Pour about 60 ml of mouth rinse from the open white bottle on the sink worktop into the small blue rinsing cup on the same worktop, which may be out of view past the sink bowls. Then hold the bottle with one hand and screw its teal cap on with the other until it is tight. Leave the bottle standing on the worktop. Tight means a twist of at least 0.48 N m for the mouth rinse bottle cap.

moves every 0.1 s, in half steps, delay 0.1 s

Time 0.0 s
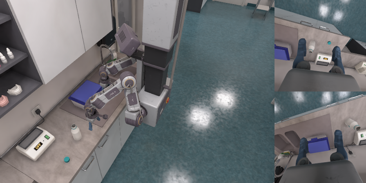C546 R445767510500600501455500411072e508699527 L434770435500600500455500411072e489688452

hold
B500500503
B501499512
B502499524
B503498535
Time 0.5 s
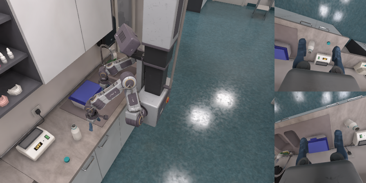C546 R445767509500600500456500410072e507699527 L435770434500600500456500410072e489688452

B503498546
B504498555
B505497563
B506497569
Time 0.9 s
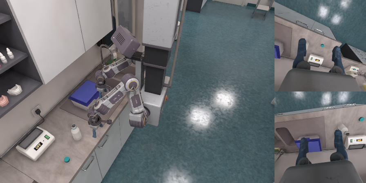C546 R440767496500600501471500404072e500699524 L442770421500600500471500404072e492688447

B506496574
B506496577
B506497577
B506497576
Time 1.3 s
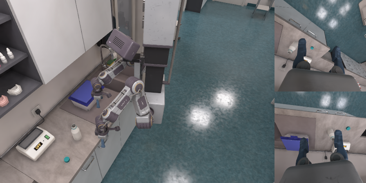C546 R437767477500600501493501400072e489699519 L456770404500600500493500400072e498688442

B506497573
B505497568
B504497561
B504497552
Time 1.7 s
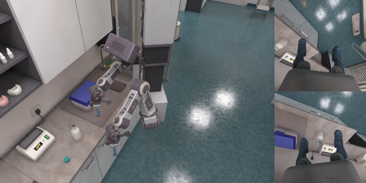C546 R437767459500600500515500401072e479699510 L472770392500600500515500401072e506688438

B504498543
B503499533
B501499522
B500499510
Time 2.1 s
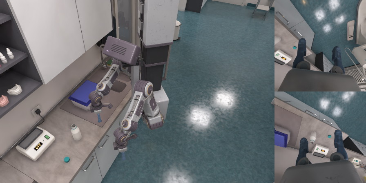C546 R440767449499600500527500404072e474699504 L482770386500600500527500404072e510688436

hold
hold
hold
hold
R500496500 L500496500
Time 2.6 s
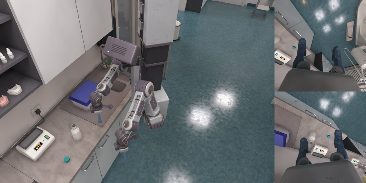C546 R440767448500600500528500404072e474699504 L483770386500600500528500404072e511688436

R500484500e500484500 L500484500e500484500
R500468500e500468500 L500468500e500466500
R500454500e500452500 L500454500e500452500
R500452500e498448499 L500452500e498448499
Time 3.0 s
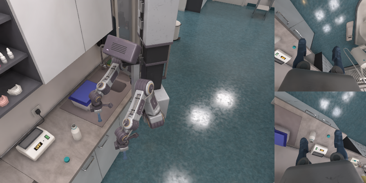C546 R440764448499600500528500404072e474696504 L483767386500600500528500404072e511685436

R500460500e498458499 L500458500e498456499
R500476500
hold
hold
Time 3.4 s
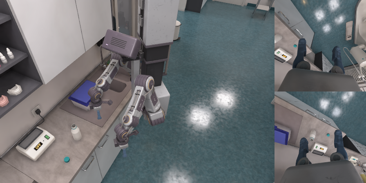C546 R440758448499600500528500404072e474689503 L483760386500600500528500404072e511678436

hold
R487520506497498509500 L487502513500504500500
R474546515492498518500 L472508528500508500500
R458576524489496528500 L455514546500512500500
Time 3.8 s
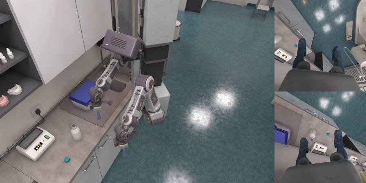C546 R439759449497600499528500404072e474689504 L482761387500600500527500404072e511678436

R448594531486496535500e475504513 L444516559500516500500
R442604535484494541500e460514514 L438518566500518500500e492504512
R441606537483494545500e455522508 L435518567500518500500e494502506
R441606537481494544500e456530498 L435520567501518503500e494502500
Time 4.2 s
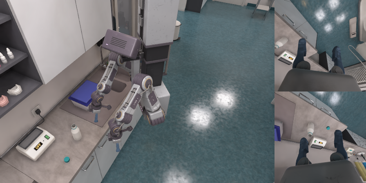C546 R430776454477597491531498405072e470690505 L472763397501600500518499402072e509679439

R441606537481494544500e442546496 L435520567501518503500e492502493
R441606537481494544500e427564499 L435520569502518501500e491500482
R441606537483494545500e423580496 L435518569502518501500e487502475
R441606537483494545500e423596497 L435518569501518503500e480504477
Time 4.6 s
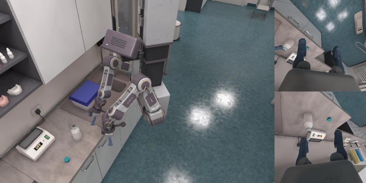C546 R419794460454586480535497406072e460697505 L461767409501600500507500400072e507679438

R441606539483494545500e430606494 L435518569501518503500e473508478
R442606540483494545500e439618492 L433520568499518502500e467512478
R443606538483494545500e444630503 L433520568500518500500e463516479
R442606540483494545500e457636503 L435520569502518501500e457522490
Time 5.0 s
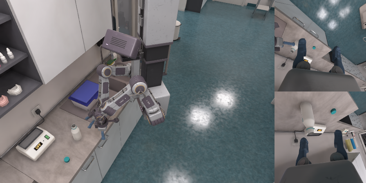C546 R409812466434569470539497408072e448714504 L450770421501600499496499400072e503680435

R442606542483494545500 L435518569502518501500e455526496
R444602542484494543500 L435518567501518503500e454530499
R449596538484494541500 L435520567499518502500e452534505
R458580530486494535500 L435520567499518502500e449538506
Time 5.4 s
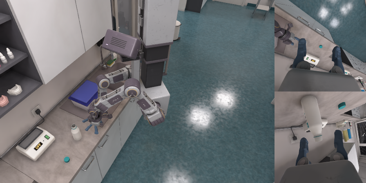C546 R399830473420547462543499410072e442738504 L439774433500600500486500401072e495685434

R469564523489496528500 L435520567499518502500
R483540513492496516500 L436518565502518501500
L439518562502516501500
L449516552502514501500
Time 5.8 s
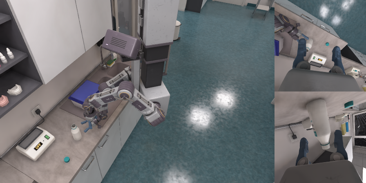C546 R394840477415532457545500411072e445757504 L428777444501600500475500403072e487692436

L459512541499512502500
L475508525
hold
hold
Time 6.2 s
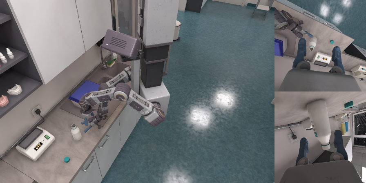C546 R394841477415531457546500411072e445759504 L422779451500600499469500405072e481698439

hold
R490506492
R479512487
R467516478
R456516473
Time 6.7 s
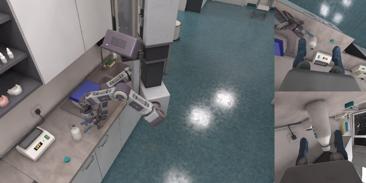C546 R392842476415531457546500411072e446760504 L422779451500600500469499405072e481699440

R449510470
R446506472
R451500475
R459500478
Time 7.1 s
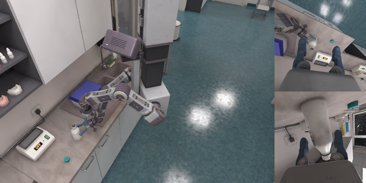C546 R384844471415531457546500411072e448766505 L421779451500600500469499405072e481699440

R470498484
R478500489
hold
hold
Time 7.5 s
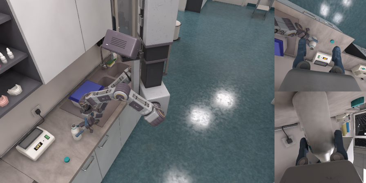C546 R378844468415531457545500411072e450771506 L421779451500600500469499405072e481699440

hold
R500500500500500500460
R500500500500500500460
R500500500500500500460
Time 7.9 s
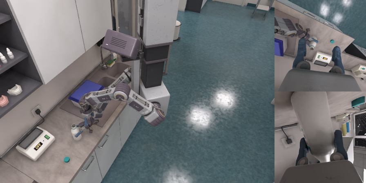C546 R377844467416532457546500411072e450771507 L422779451500600500469499405072e481699440

hold
R500500500500500500490
R498500499500500500490
R498500499500500500490
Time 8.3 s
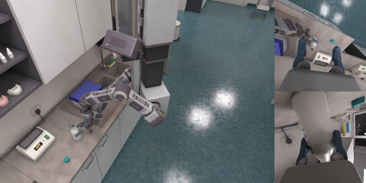C546 R377844467416532457546500411065e450771507 L422779451500600500469500405072e481699440

R500500500500500500490
R500500500500500500490
hold
hold
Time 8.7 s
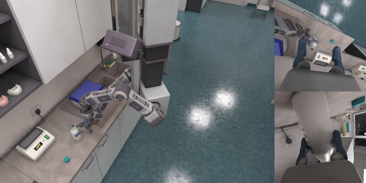C546 R377844467416531457546500411064e450771507 L421779451500600500469499405072e481699440

R501476498
R506452496
R516422491500496500500
R530408485500492500500e465382486
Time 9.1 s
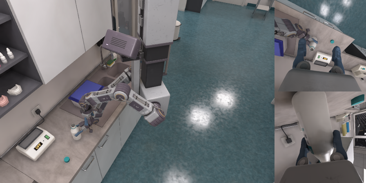C546 R378841467416532457546500411064e448767505 L422779451500600500469500405072e481699440

R552410475499486502500e473386493
R571418465497482501500e482402498
R586434457497478501500e494420494
R593446455499476502500e497436497
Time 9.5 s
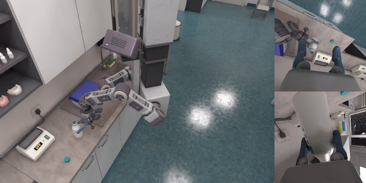C546 R384828465418532453550500413064e443747503 L421779451500600500469500405072e481699440

R598458453499474502500e501454496
R601466451499474502500e504466493
R602474454498474499500e508480490
R597482454498476499500e509486484
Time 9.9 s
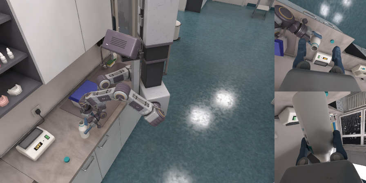C546 R400819457425532442561500421064e443738503 L421779451500600500469500405072e481699440

R582486462497478501500e510496482
R565490469499482502500e510498482
R540492480e506498489
Re504500495
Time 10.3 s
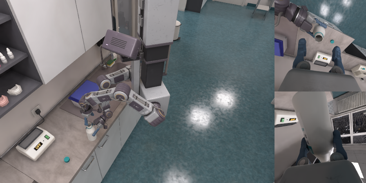C546 R416816450434532432571500430064e444736500 L422779451500600500469500405072e481699440

R505498497
hold
hold
hold
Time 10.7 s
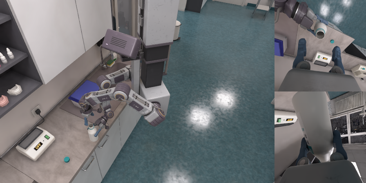C546 R420816448436532430574500433064e445736500 L422779451500600500469500405072e481698440

hold
Le497502484
hold
Le494506475
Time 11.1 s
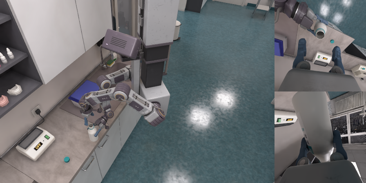C546 R420816448436532430574500433064e445736500 L422779451500600500469499405072e481698439

hold
hold
hold
hold
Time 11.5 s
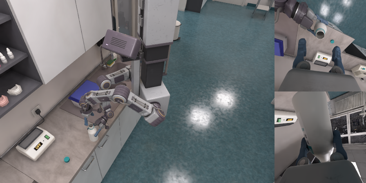C546 R420816448436532430574500433064e445736500 L422779451500600500469500405072e480699436

hold
B499499500
B497496499
B493491498
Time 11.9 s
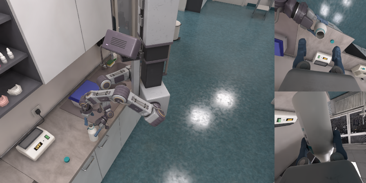C546 R420816448436532430574500433064e445736500 L422779451500600500469499405072e480699436

L499500502 B488486497
B484481497
B481477496
B477472495
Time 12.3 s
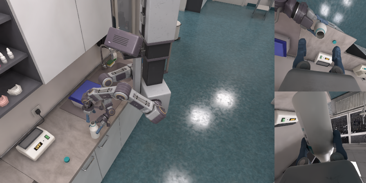C546 R422816454435532430573500432064e448736507 L424779457500600500468500405072e482699443

B473468493
B470464493
B467461492
B464457492
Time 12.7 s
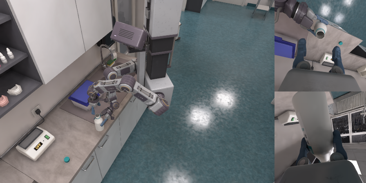C546 R429816474434532432572500431064e455736525 L431779477500600500466500406072e489699460

B462454491
B460452491
B458450490
B456447490
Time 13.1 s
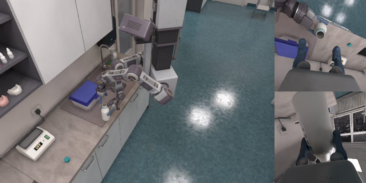C546 R439816500432532434570500429064e467736550 L441779503500600500464500407072e499699485

B455446490
B454445489
B453445489
B453445489
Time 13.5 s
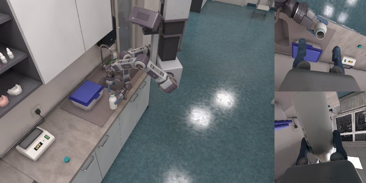C546 R452816531430532436568500426064e482736580 L454779534500600500461499408072e511699514

B454445490
B455445490
B456447490
B457449490
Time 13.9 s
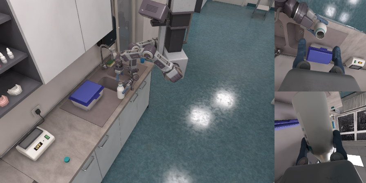C546 R467816563428532438565500424064e498736611 L469779565500600500458499409072e525699543

B458451490
B460453490
B463455491
B466458492
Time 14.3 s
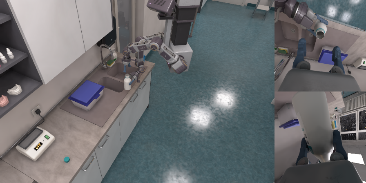C546 R481816591426532440563500422064e514736638 L483779593500600500455500411072e539699569

B469462493
B472466494
B475470494
B478474495
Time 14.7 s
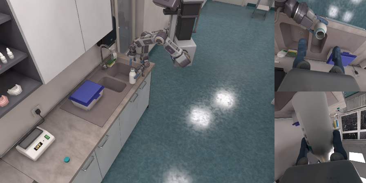C546 R493816612425532442561500421064e526736658 L495779614500600500453500412072e550699589

B482479496
B486484497
B491489498
B495493499
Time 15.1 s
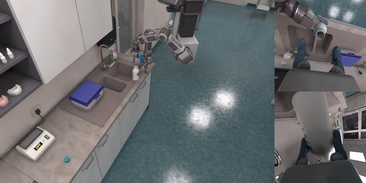C546 R499816624424532443560500420064e533736670 L502779626500600500452500412072e556699601

B498496498
B498492492
B496483481
B493471469
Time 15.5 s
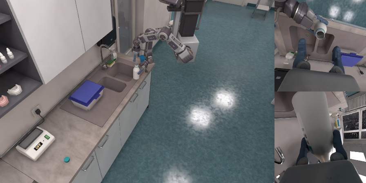C546 R500816627424531444559500420064e535736674 L503779630500600499451499413072e557699604

B490460458
B488451449
B486445442
B484441437
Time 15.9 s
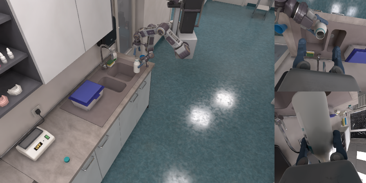C546 R502816657417532453549500413064e542736699 L505779660500600500441499419072e555699627

B480439433
B479439432
B481439434
B484442438
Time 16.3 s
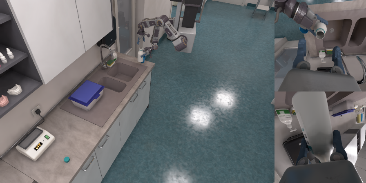C546 R514816706410532471531500405064e561736738 L517779708500600500426500433072e560699665

B486448444
B488455452
B491464461
B494474471
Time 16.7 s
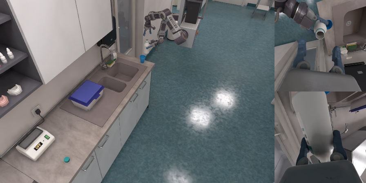C546 R532816746406532487514500401064e584736769 L535779747500600500416499446072e570699698

B497484483
hold
hold
hold
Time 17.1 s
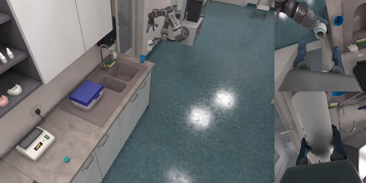C546 R539816759405532492508500400064e592736779 L542779759500600500412499452072e574699708

hold
hold
hold
hold
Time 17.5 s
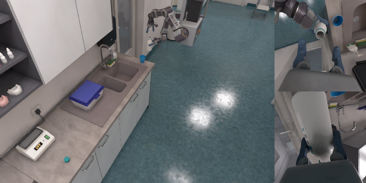C546 R539816758405532492508500400064e592736778 L542779758500600500413500451072e574699708

R500506500e500506500 L500506500e500506500
R500520500e500520500 L500520500e500520500
R500538500e500538500 L500538500e500538500
R500554500e501554498 L500556500e499552502
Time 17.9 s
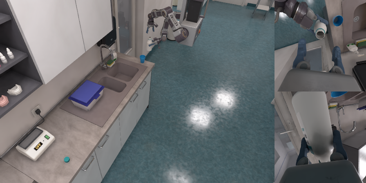C546 R539817758405532492508500400064e592738778 L542780759500600500413500451072e574700708

R500564500e499564497 L500566500e497558503
R500558500e499558497 L500558500e497554501
R500552500e500550500 L500552500e500550500
R500546500e500546500 L500548500e501548498
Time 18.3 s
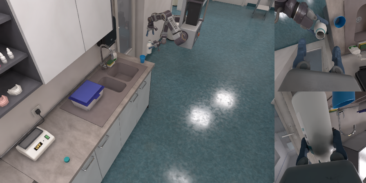C546 R539827758405531492508500400064e592748778 L542791759500600500413500451072e574710708

R500538500e501540503 L500540500e503546497
R500524500 L500524500e503532497
hold
hold
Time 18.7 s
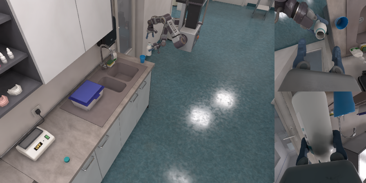C546 R539834758405532492508500400064e592755778 L542798758500600500413500451072e574717708

hold
hold
R494482500508500501500 L494504485
R485470499518500502500 L489506469
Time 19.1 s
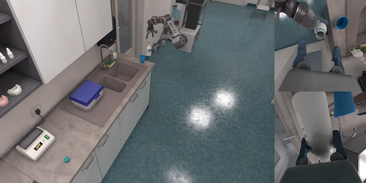C546 R539835758405532492508500400064e592755778 L542798759500600500413500451072e574718708

R475484500528500503500 L485510449
R468512500537500504500 L481512437
R466528499541500503500 L479514430
R467528497543500504500 L478514427
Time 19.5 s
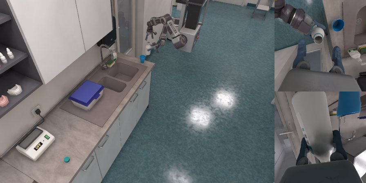C546 R535832758405531497508515401064e592754781 L540799751499600500413499451072e573715704

R469520498544500502500 L478516427
R469510498544500502500 L480518428
R469506498544500502500 L481524430
R469504498543500504500 L480530432
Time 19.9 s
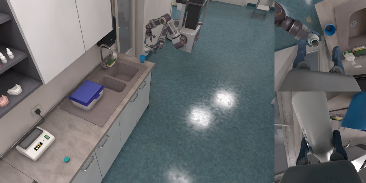C546 R529836757404529505508540409064e592761779 L536802739499600500413500452072e570712697

R472506497543500504500 L482536439
R472508495541500503500e501538479 L485540444
R474510496543500504500e503540486 L487538456
R476512496543500504500e504544487 L490532467
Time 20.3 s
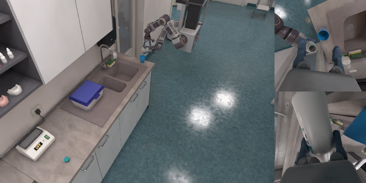C546 R524837757404525512507562422064e592765776 L532808728500600500413500451072e567712693

R478516495543500504500e506544481 L494520481500500500500
R478516495541500503500e506546475
R483514494539500503500e508540477
R487508494533500503500e507532485
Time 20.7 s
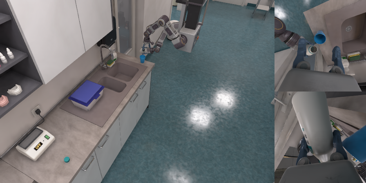C546 R520840756403519518505580440064e593773773 L531812723500600500413500452072e565714692

R491504497527500503500e506524489
R492502497520500503500e505518491
R494500498515500501500
hold
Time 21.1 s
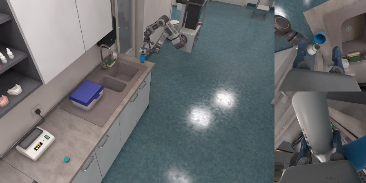C546 R518841756403514521503589455064e594778770 L531812723500600500413500452072e565714692

hold
hold
R499498502506500502500
R497498503512500502500
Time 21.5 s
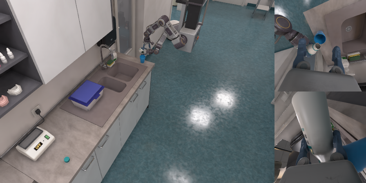C546 R517841755403514521504591458064e594778770 L531812723500600500413500452072e565714692

R497496503520500503500e503508499
R499494504525500502500
R499492502527500503500e503510503
R499492502527500503500
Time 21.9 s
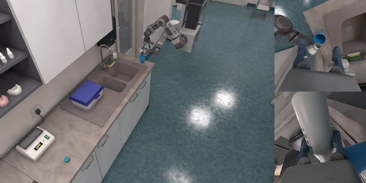C546 R517841756403510522503594467064e594780770 L531812723500600500413500452072e565714692

R499490502527500503500
R500490500525498502500
R501490498523500501500
R501492498520500503500
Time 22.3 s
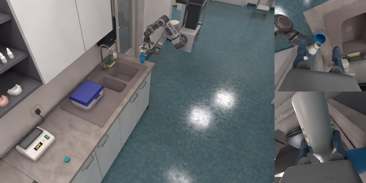C546 R517839756403506523501598482064e595780769 L531812723500600500413500451072e565714692

R498494499516500501500
R498494499512500502500e501504503
hold
hold
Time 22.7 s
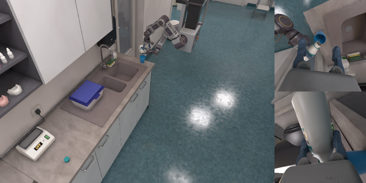C546 R517838756403502524501600493064e595781768 L531812723500600500413500451072e565714692

hold
hold
R500500500
hold
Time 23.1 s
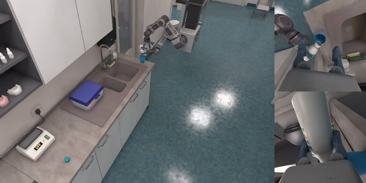C546 R517838756403502524500600494064e595781768 L531812723500600500413500451072e565714692

hold
hold
hold
hold
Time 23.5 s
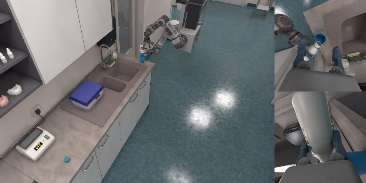C546 R517838756403502524500600494064e595781768 L531812723500600500413500451072e565714692

hold
hold
hold
hold
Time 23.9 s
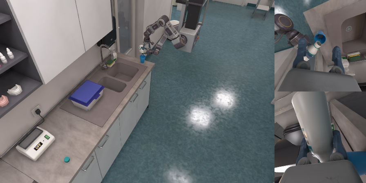C546 R517838756403502524500600494064e595781768 L531812723500600500413500451072e565714692

hold
R500498500503500499500
hold
R500498500504500499500
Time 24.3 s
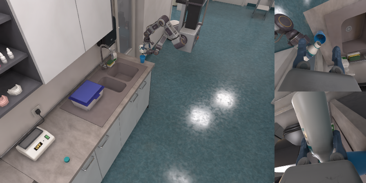C546 R517838756403502524500600494064e595781768 L531812723500600500413500451072e565714692

R500498500
hold
hold
R500500500497500501500
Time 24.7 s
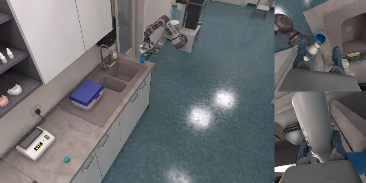C546 R517838756403502524501600496064e595781768 L531812723500600500413500451072e565714692

R500504500489500501500
R499508502479500499500
R499512502469500498500
R499514502463500496500
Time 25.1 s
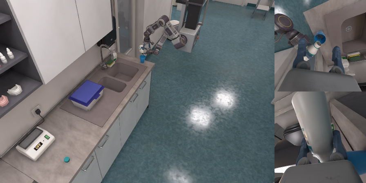C546 R517838756403503524501600490064e595781769 L531812723500600500413500452072e565714692

R500512500460500495500
R501508498457500496500
R504498499459500497500
R510486501459500497500
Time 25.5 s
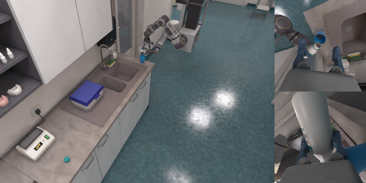C546 R517840756403511522503594467064e595780772 L531812723500600500413500452072e565714692

R513478504459500497500
R515476505459500497500
R517474506459500497500
R522474505459500497500
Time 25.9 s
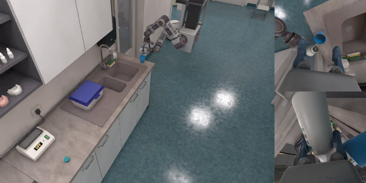C546 R519838756403518519505583444064e594775779 L531812723500600500413500452072e565714692

R523472506459500497500
R524472504458500499500
R524470504458500499500e510474546
R527470503458500499500e513474544
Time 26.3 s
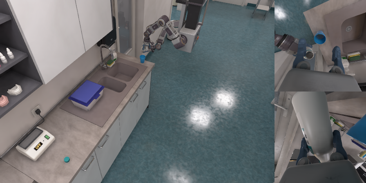C546 R523833757404524514506566425064e595769786 L531812723500600500413500452072e565714692

R528468503459500497500
R528468503459500497500
R528466503459500497500
R531464502459500497500
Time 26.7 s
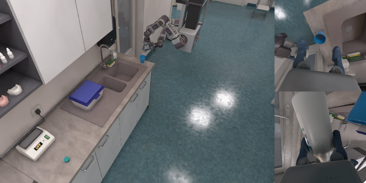C546 R528828757404529507507545411064e597764794 L531812723500600500413500452072e565714692

R531462502459500497500
R531460502458500499500
R529462501463500498500
R527466501466500499500
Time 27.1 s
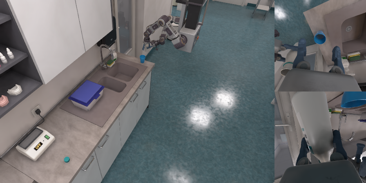C546 R534822758405531499508521403064e600759801 L531812723500600500413500452072e565714692

R523472501473498499500
R517478499477498499500
R510486501
R504492499
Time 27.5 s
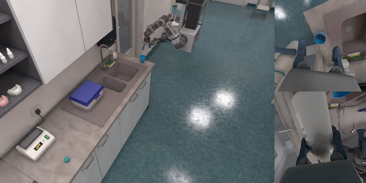C546 R538817758405531493508504400064e603756805 L531812723500600500413500451072e565714692

hold
hold
hold
B500501500
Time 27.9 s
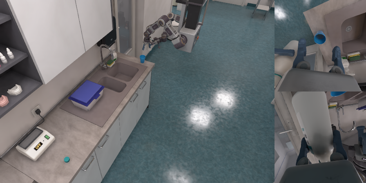C546 R539816758405532492509501400064e604755806 L531812723500600500413500451072e565714692

B500505500
B500512501
R499500497498502499500 B501520501
B501528502
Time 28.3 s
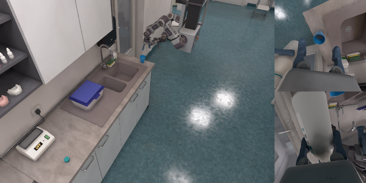C546 R538816756405532492509501400064e603755804 L530812722500600500413500451072e564714690

B501536502
B501543502
B501549502
B501555503
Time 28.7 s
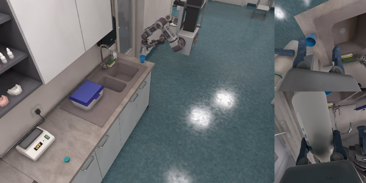C546 R530816742406532492508500400064e595755791 L523812708500600500413500451072e557714676

B502560504
L499500497 B502563504
B502566503
B501568503
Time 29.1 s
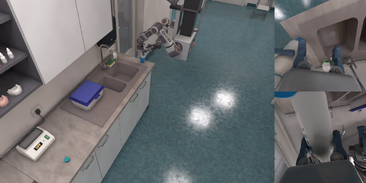C546 R518816718406532491509500400064e582755768 L511812683500600500413500450072e545714653

B501570504
B502570504
B502569504
B502566504
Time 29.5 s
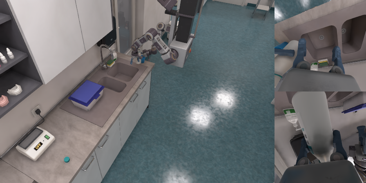C546 R503816689406532490511500401064e567755740 L497812655500600500414500449072e532714624

B501563503
B501560503
B501556503
B502550503
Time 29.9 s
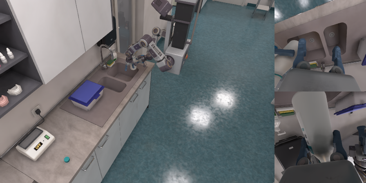C546 R490816663406532489512500401064e554756714 L484812628500600500414500448072e519714598

B501543502
B501536502
B501529502
B501522501
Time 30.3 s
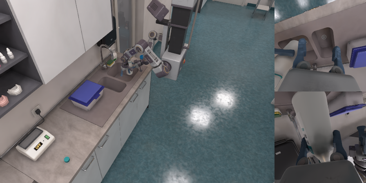C546 R482816644406532488512500401064e545756696 L476812610500600500415500448072e511714580

B500513500
B500506500
B500505501
B501511501
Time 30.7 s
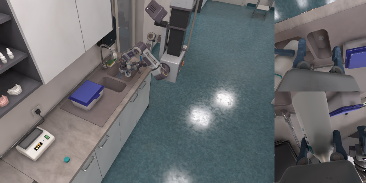C546 R479816638406532488512500401064e541756690 L473812603500600500415500447072e508714574

B502520501
B502529501
B503536502
B503543503
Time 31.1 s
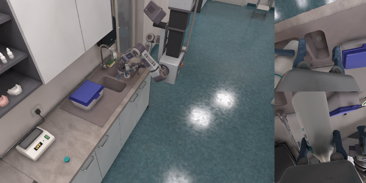C546 R475816631406532488513500401064e537755683 L469812597500600500415500447072e505714567

B504550503
B504555503
B504560503
B504564504
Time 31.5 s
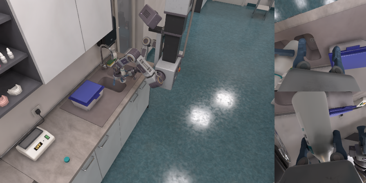C546 R464816611406532487514500401064e527755664 L459812577500600500416500446072e495714547

B505567504
B505568504
B505569504
B505569504
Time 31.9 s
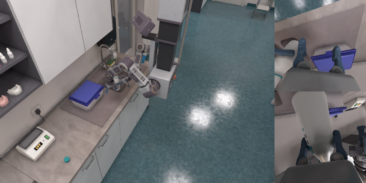C546 R451816584406532486515500401064e512755637 L446812549500600500416500445072e482714520

B505569504
B505567503
B505563503
B505559503
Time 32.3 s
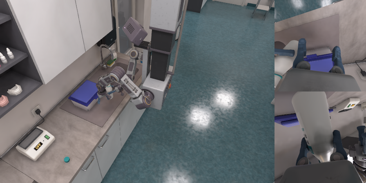C546 R437816556406532485516500401064e498756610 L432812521500600500417500444072e468714492

B504554503
B504549503
B503542503
B502535502
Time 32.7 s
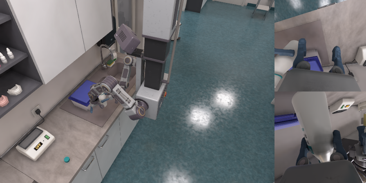C546 R425816533407532484517500401064e486756587 L421812498500600500417500444072e458714470

B502528502
B502520501
B501512501
hold
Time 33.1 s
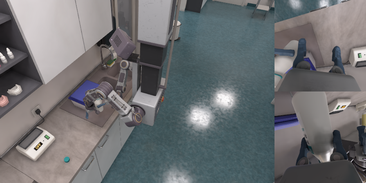C546 R420816520407532483517500402064e480756576 L416812485500600500418500443072e452714458

hold
hold
hold
hold
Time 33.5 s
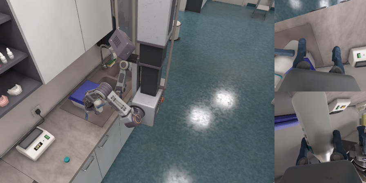C546 R419816520407532483518500402064e479756575 L415812485500600500418500443072e452714457

R496502475500494500500 L491500484500492500500
R489504450500488500500 L479502468500482500500
R484506417500482500500 L465502446500470500500
R482508397500478500500 L454504434500462500500
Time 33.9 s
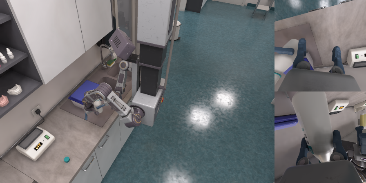C546 R419816516407532481520500402064e478756573 L414812483500600500420500440072e451714456

R481514386500476500500e475530441 L450504429500456500500
R479522386500476500500e477540437 L449504424500456500500
R481540392500480500500 L449504424500456500500
R483562406500484500500 L449504424500456500500
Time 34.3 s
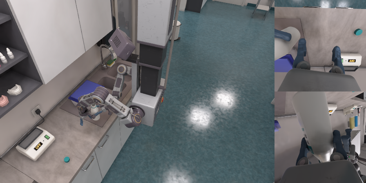C546 R415819498410531469533500406064e474761563 L406813471500600500437500422072e447716449

R489584427 L449502424499454502500
R492598447500494500500 L450504422499454502500
R498594468 L451504425500456500500
R499582483 L449504424500456500500
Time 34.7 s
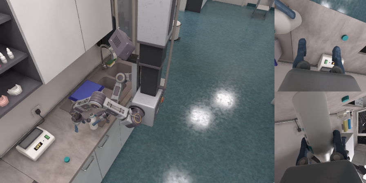C546 R412832484413531462540500408064e472773550 L397813458500600500460500408072e444719442

R502558494 L449506424500456500500
R501538498 L451508427499456502500
R500518500 L454514430500456500500
L455520432500456500500
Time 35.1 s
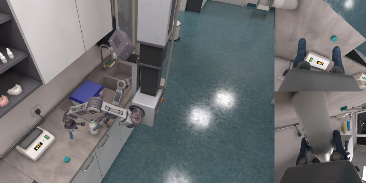C546 R412842482413531462540500408064e474781544 L389814446500600500483500402072e440724435

L456534437499456502500
L459546440497456501500
L463556446499456502500
L466562449499456502500
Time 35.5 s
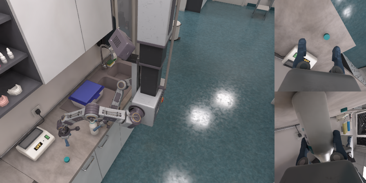C546 R412844482413531462540500408064e474782543 L380820433500600500513500401072e436733431

R500500500 L468566451499456502500
L469570454499456502500
L474574464500456500500
L478578472499456502500
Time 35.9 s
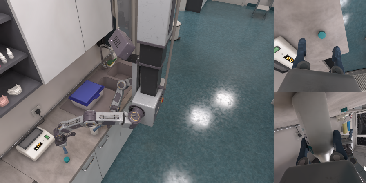C546 R412844482413531462540500408064e474782543 L375831425500600500538500408072e432747429

L485580480499456502500
L491578489499460502500
L495570496501466503500
L497556501501474503500
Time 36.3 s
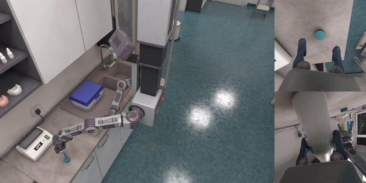C546 R412844482413531462540500408064e474782543 L372844420501600499561499421072e431764429

L499536502501484503500
L499518502500492500500
hold
hold
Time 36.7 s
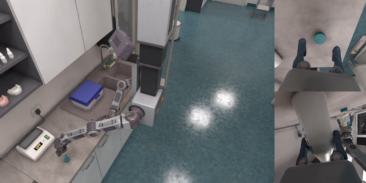C546 R412844482413531462540500408064e474782543 L372851420500600500570500429072e432774430

hold
hold
L499502502
R500498500e499506510 L500510500e500510500
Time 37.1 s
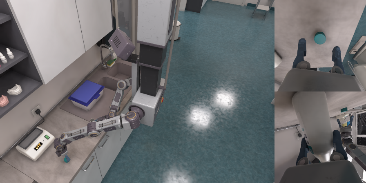C546 R412844482413531462540500408064e474782543 L371851420500600500571500429072e433775430

Re496508513 L500520500e500520500
Re492510516 L500530500e500528500
Re491510516 L498536499e500536500
Re492510516 L498540499e500540500
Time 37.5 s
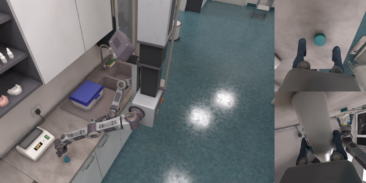C546 R412844482413531462540500408064e474783545 L372854420500600500571500429072e433778430

Re492510516 L500538500e500538500
R498500499e496510513 L500532500e500532500
L500522500
hold
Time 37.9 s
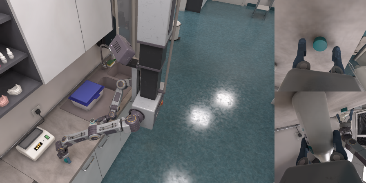C546 R412844482413531462540500408064e473785548 L371860420500600500571500429072e433785430

hold
hold
L498508499500500500486
L499512497500500500460
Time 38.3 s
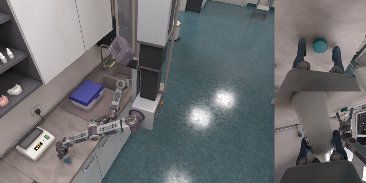C546 R412844482413531462540500408064e472786548 L371862420500600500571500429072e433786430

L501510496500500500460
L501506498500500500460
L498502499500500500460
L498500499500500500460e500498500
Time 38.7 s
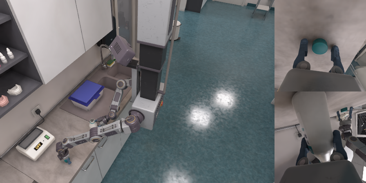C546 R412844482413531462540500408064e472786548 L371864420500600500571500429059e434791430

L500500500500500500460e497494501
L500500500500500500460
L500500500500500500490
L500500500500500500490
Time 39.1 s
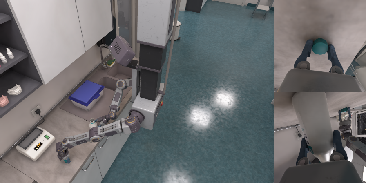C546 R412844482413531462540500408064e472786548 L371864420500600500571500429038e434791430

L500500500500500500490
hold
hold
hold
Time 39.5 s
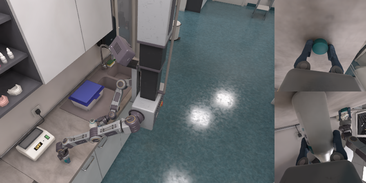C546 R412844482413531462540500408064e472786548 L371864420500600500571500429038e434791430

hold
L500482500500490500500
L500464500500480500500
L500440500500468500500
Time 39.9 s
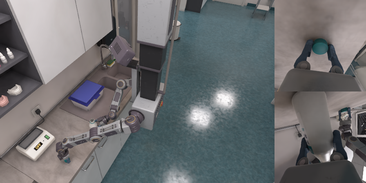C546 R412844482413531462540500408064e472786548 L371864420500600500571500429038e434789430

L503426499500460500500
L504418501500454500500
L506418506501452498500
L513426519501452498500
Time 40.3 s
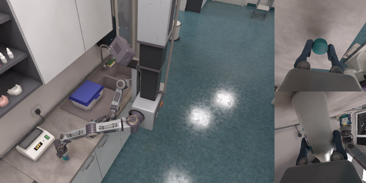C546 R412844482413531462540500408064e472786548 L371852420499600500585501447038e431774428

L523434531501452498500e507432492
L532444544501452498500e509436486
L539450553499452497500e511444480
L542452558499452497500e513448481
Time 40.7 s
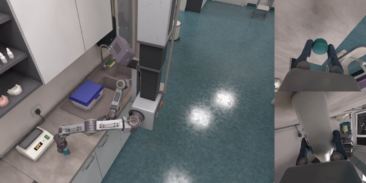C546 R412844482413531462540500408064e472786548 L373841423499600500595501470038e432762426

L541454560501452498500
L541454560501452498500
L541454560500452500500
L542454563500452500500
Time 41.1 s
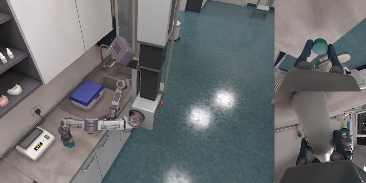C546 R412844482413531462540500408064e472786548 L381832434499600500600501502038e434753422

L541456560501452498500
L541456560501452498500
L541456560501452498500
L541454560500452500500e510470508
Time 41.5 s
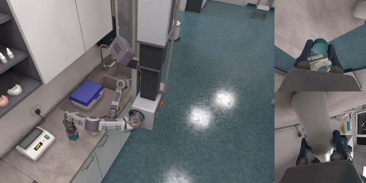C546 R412844482413531462540500408064e472786548 L388825443499600500596501526038e436748421

L540456562501452498500e515462513
L542458563501452498500e513462519
L542462563501452498500e514462522
L544474563500452500500e509470522
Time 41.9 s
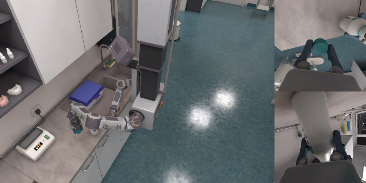C546 R412844482413531462540500408064e472786548 L396817455500600500583501555038e438742422

L546486566500452500500e505482523
L547498568501452498500
L546504570503452499500
L546506570503452499500
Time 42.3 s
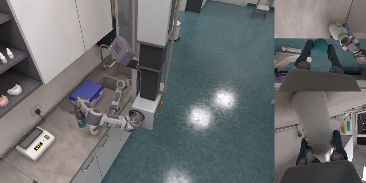C546 R412844482413531462540500408064e472786548 L404813466499600499564501577038e439738427

L547510568500452500500
L542516558500456500500
L535522547500462500500
L525522534503470499500
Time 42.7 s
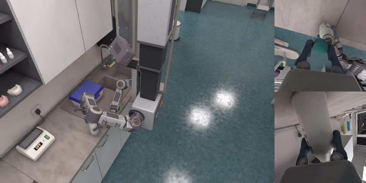C546 R412844482413531462540500408064e472786548 L412815478499600500540501592038e438740432

L515520524501478498500
hold
L503506505
hold
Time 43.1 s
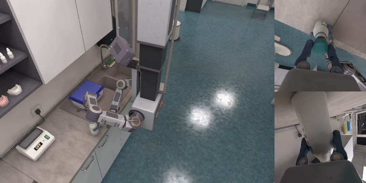C546 R412844482413531462540500408064e472786548 L415818483500600500526500597038e436742435

hold
L497504501
L493508502
L493510502
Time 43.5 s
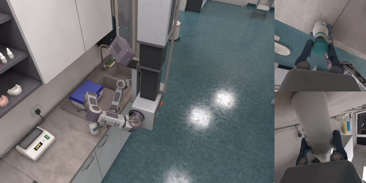C546 R412844482413531462540500408064e472786548 L415819483500600500526500597038e436742436

L497512501
L500514500
L500516500
L500518500
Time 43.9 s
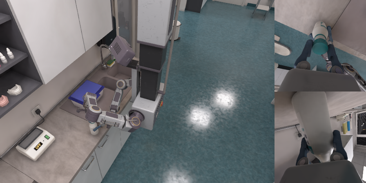C546 R412844482413531462540500408064e472786548 L414821483500600500526500597038e436743436

L500522500
L500524500
L500524500
hold
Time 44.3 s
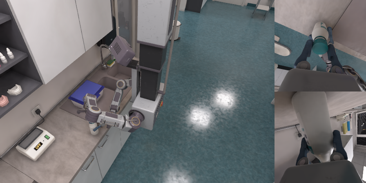C546 R412844482413531462540500408064e472786548 L414824483500600500526500597038e435745437

hold
hold
L500510500499546502500
L500510500499592502500
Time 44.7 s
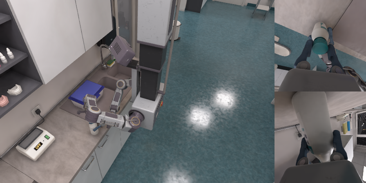C546 R412844482413531462540500408064e472786548 L414825483500600500526500597038e435746437

L500510500499624502500
L500508500500634500500
L500508500499638502500
L500508500499640502500
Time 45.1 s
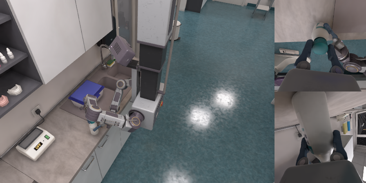C546 R412844482413531462540500408064e472786548 L414825483500600500577500564038e436743438

L500508500499640502500
L500508500499640502500
L498508499499638502500
L498508499499638502500
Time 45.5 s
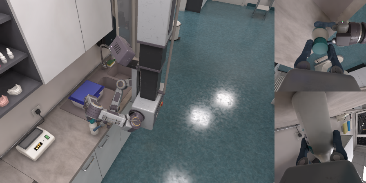C546 R412844482413531462540500408064e472786548 L414825484500600500599500487038e438739440

L498508499499638502500
L498506499499640502500
L498506499501640503500
L500506500502640501500e510486514
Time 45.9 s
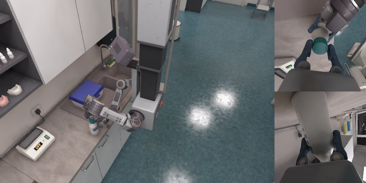C546 R412844482413531462540500408064e472786548 L414825483500600500566500425038e441735443

L500506500500640500500
L499506502500640500500
L499506502500640500500
L499506502500638500500
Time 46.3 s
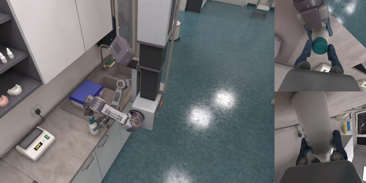C546 R411844482413531462540500408064e472786548 L414826483500600500479500402038e443732446

L500506500500638500500
L500504500500640500500
L500504500500640500500
L499504502499640502500
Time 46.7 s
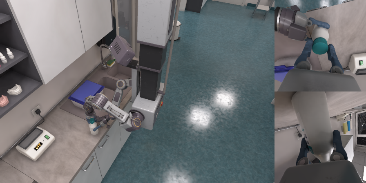C546 R411844482413531462540500408064e472786548 L414826483500600500420500440038e446729450

L499504502499638502500e515494526
L499504502499632502500
L501504503500596500500
L502504501500554500500
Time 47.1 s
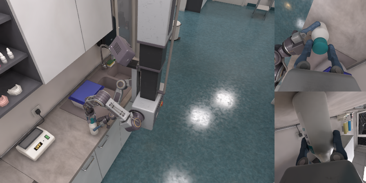C546 R412844482412531463539500408064e472786548 L414826483500600500401500516038e449727454

hold
hold
hold
L500502500500542500500
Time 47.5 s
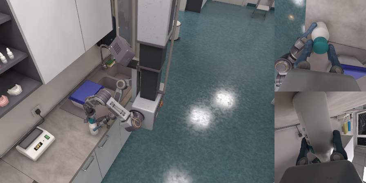C546 R412844482413531463539501408063e472786548 L414826483500600500411500546038e450727456

R500500500498496499500 L500502500500574500500
L500502500500570500500
R502500501
hold
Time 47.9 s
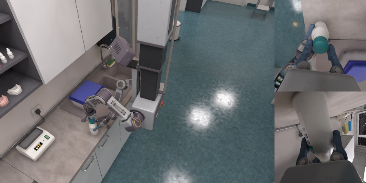C546 R412844482412531464538500408063e472786548 L414826484500600500427500568038e451727457

hold
hold
L501502498500534500500
L501502498500556500500
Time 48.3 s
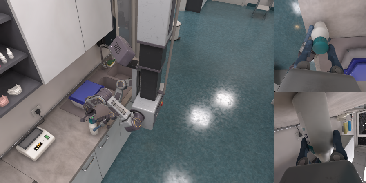C546 R412844482412531463539500408063e472786548 L414826484500600500431500572038e451727458

L500502500500552500500
L502502501500532500500
hold
hold
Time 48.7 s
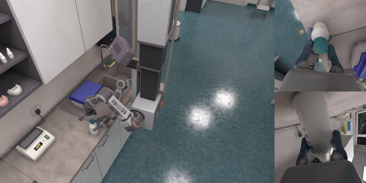C546 R412844482413531462540500408063e472786548 L414826483500600500451500587038e452726459

L500500500
hold
L500500500500526500500
L500500500500568500500
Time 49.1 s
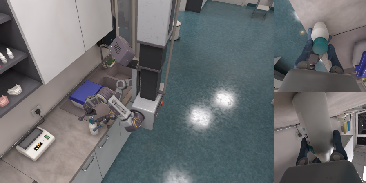C546 R412844482413531462540500408063e472786548 L414826483500600500452500588037e452726460

L500500500499608502500
L500500500499632502500
L500500500500614500500
L500500500500572500500
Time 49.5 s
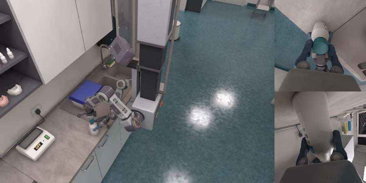C546 R412844482413531463539500408063e472786548 L414826483500600500501500600038e454726463

hold
hold
hold
hold
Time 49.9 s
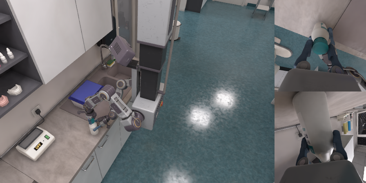C546 R412844482413531463539500408063e472786548 L414826483500600500530500595038e455727465

L500502500500504500500
L500502500500500500516
hold
hold
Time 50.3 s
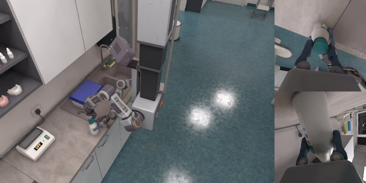C546 R412844482413531462539500408063e472786548 L414826483500600500530500595039e455727465

hold
L500500500
hold
L500500500500494500500e496500492
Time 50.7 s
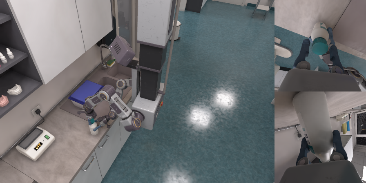C546 R412844482413531461541500409063e472786548 L414826483500600500530500595054e455727465

L500500500500456500500e491498484
L500500500500412500500
L500500500500380500500
L500500500500368500500
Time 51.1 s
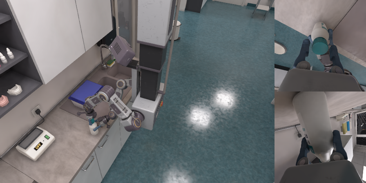C546 R412844482413531461541500409063e472786548 L414826483500600500508500600054e454726463

L500500500500366500500
L500500500500372500500
L500500500500410500500
L500500500500452500500
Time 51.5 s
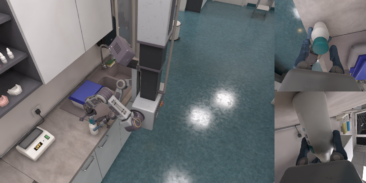C546 R412844482413531461541500409063e472786548 L414826483499600500435500576054e451726459

hold
L499500502500498500460
L500500500500500500460
L500500500500502500460
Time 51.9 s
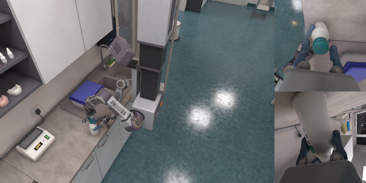C546 R412844482413531461541500409063e472786548 L414826483499600500421500561054e451727458

hold
L500500500500500500460
L500500500500500500460
hold
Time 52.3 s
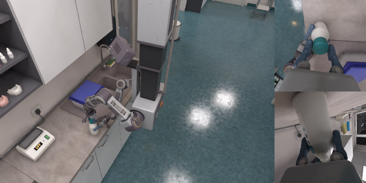C546 R412844482413531461541500409063e472786548 L414826483499600500421500561038e451727458

hold
hold
L500502500
L500506500
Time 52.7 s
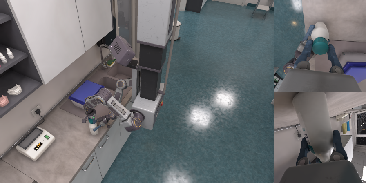C546 R412844482413531461541500409063e472786548 L414826483499600500421500561037e451727458

hold
hold
hold
L500506500500516500500
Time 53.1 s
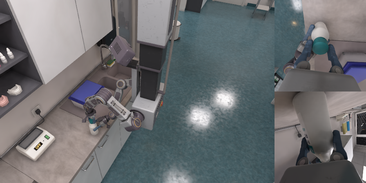C546 R412844482413531461541500409063e472786548 L414826483499600500421500561037e451727458

L500506500500528500500
R500500500500500500500 L500506500500528500500
hold
hold
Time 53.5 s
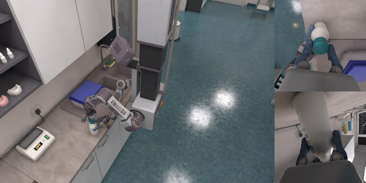C546 R412844482412531464538500408063e473786548 L414827483499600500427500568038e451727458

hold
hold
L500504500500504500526
R500500500500494500510 L500502500500500500500
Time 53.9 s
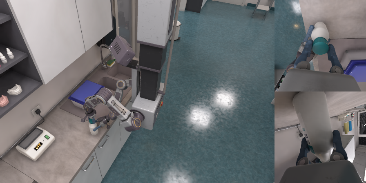C546 R412844482412531464538500407063e473786548 L414827483499600500428500569038e451727458

hold
L500500500
hold
hold
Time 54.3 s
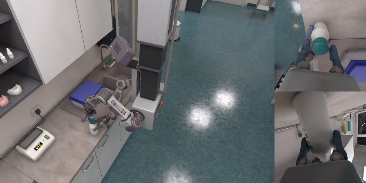C546 R412844482413531462540500408067e472786548 L414827483500600500428500569056e451727459

hold
L500496500
L501478498500498500500e507486485
R504500501 L504454493500494500500
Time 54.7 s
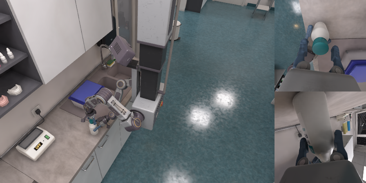C546 R412844482413531462540500408072e472786548 L414827483499600500428500569064e451727459

R519500506 L510432482500484500500
R539498515 L518422470500476500500
R563496527 L525428458500466500500
R579490535 L529440451500460500500
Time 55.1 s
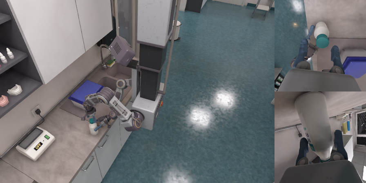C546 R415844483413531462540500408072e472785549 L415817481499600500423499564064e456720453

R586486539 L532454449501456498500
R582480538 L531462451499458497500
R570478532e494470487 L525470458499464497500
R552480526 L518476466498472499500
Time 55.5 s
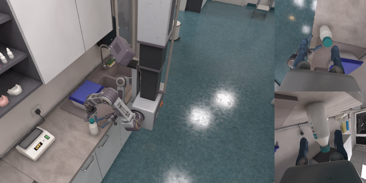C546 R429842489413531461541500409072e471778551 L421807472499600500410499543064e463713444

R530488516 L511486480500482500500
hold
hold
L501500498
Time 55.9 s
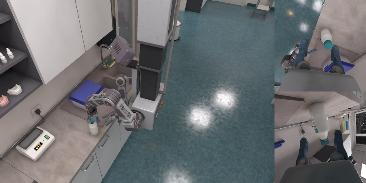C546 R436839492413532462540500408072e471775549 L423804468499600500405499531064e466711440

hold
hold
hold
hold
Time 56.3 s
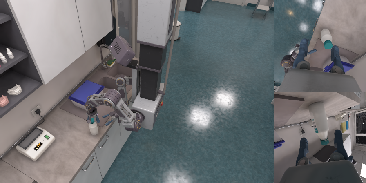C546 R436839492413531462540500408072e471775549 L423804468499600500405499531064e466711440

hold
hold
hold
hold
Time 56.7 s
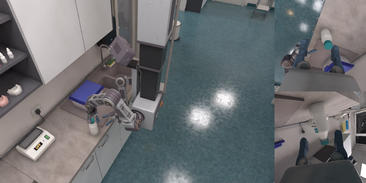C546 R436839492413531462540500408072e471775549 L423804468499600500405499531064e466711440

hold
hold
hold
hold
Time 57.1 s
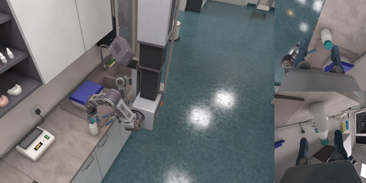C546 R436839492413531462540500408072e471775549 L423804468499600500405499531064e466711440

hold
hold
hold
hold
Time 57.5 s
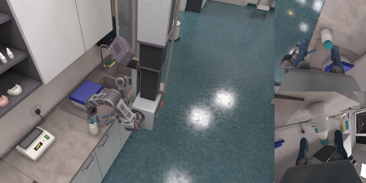C546 R436839492413531462540500408072e471775549 L423804468499600500405499531064e466711440

done
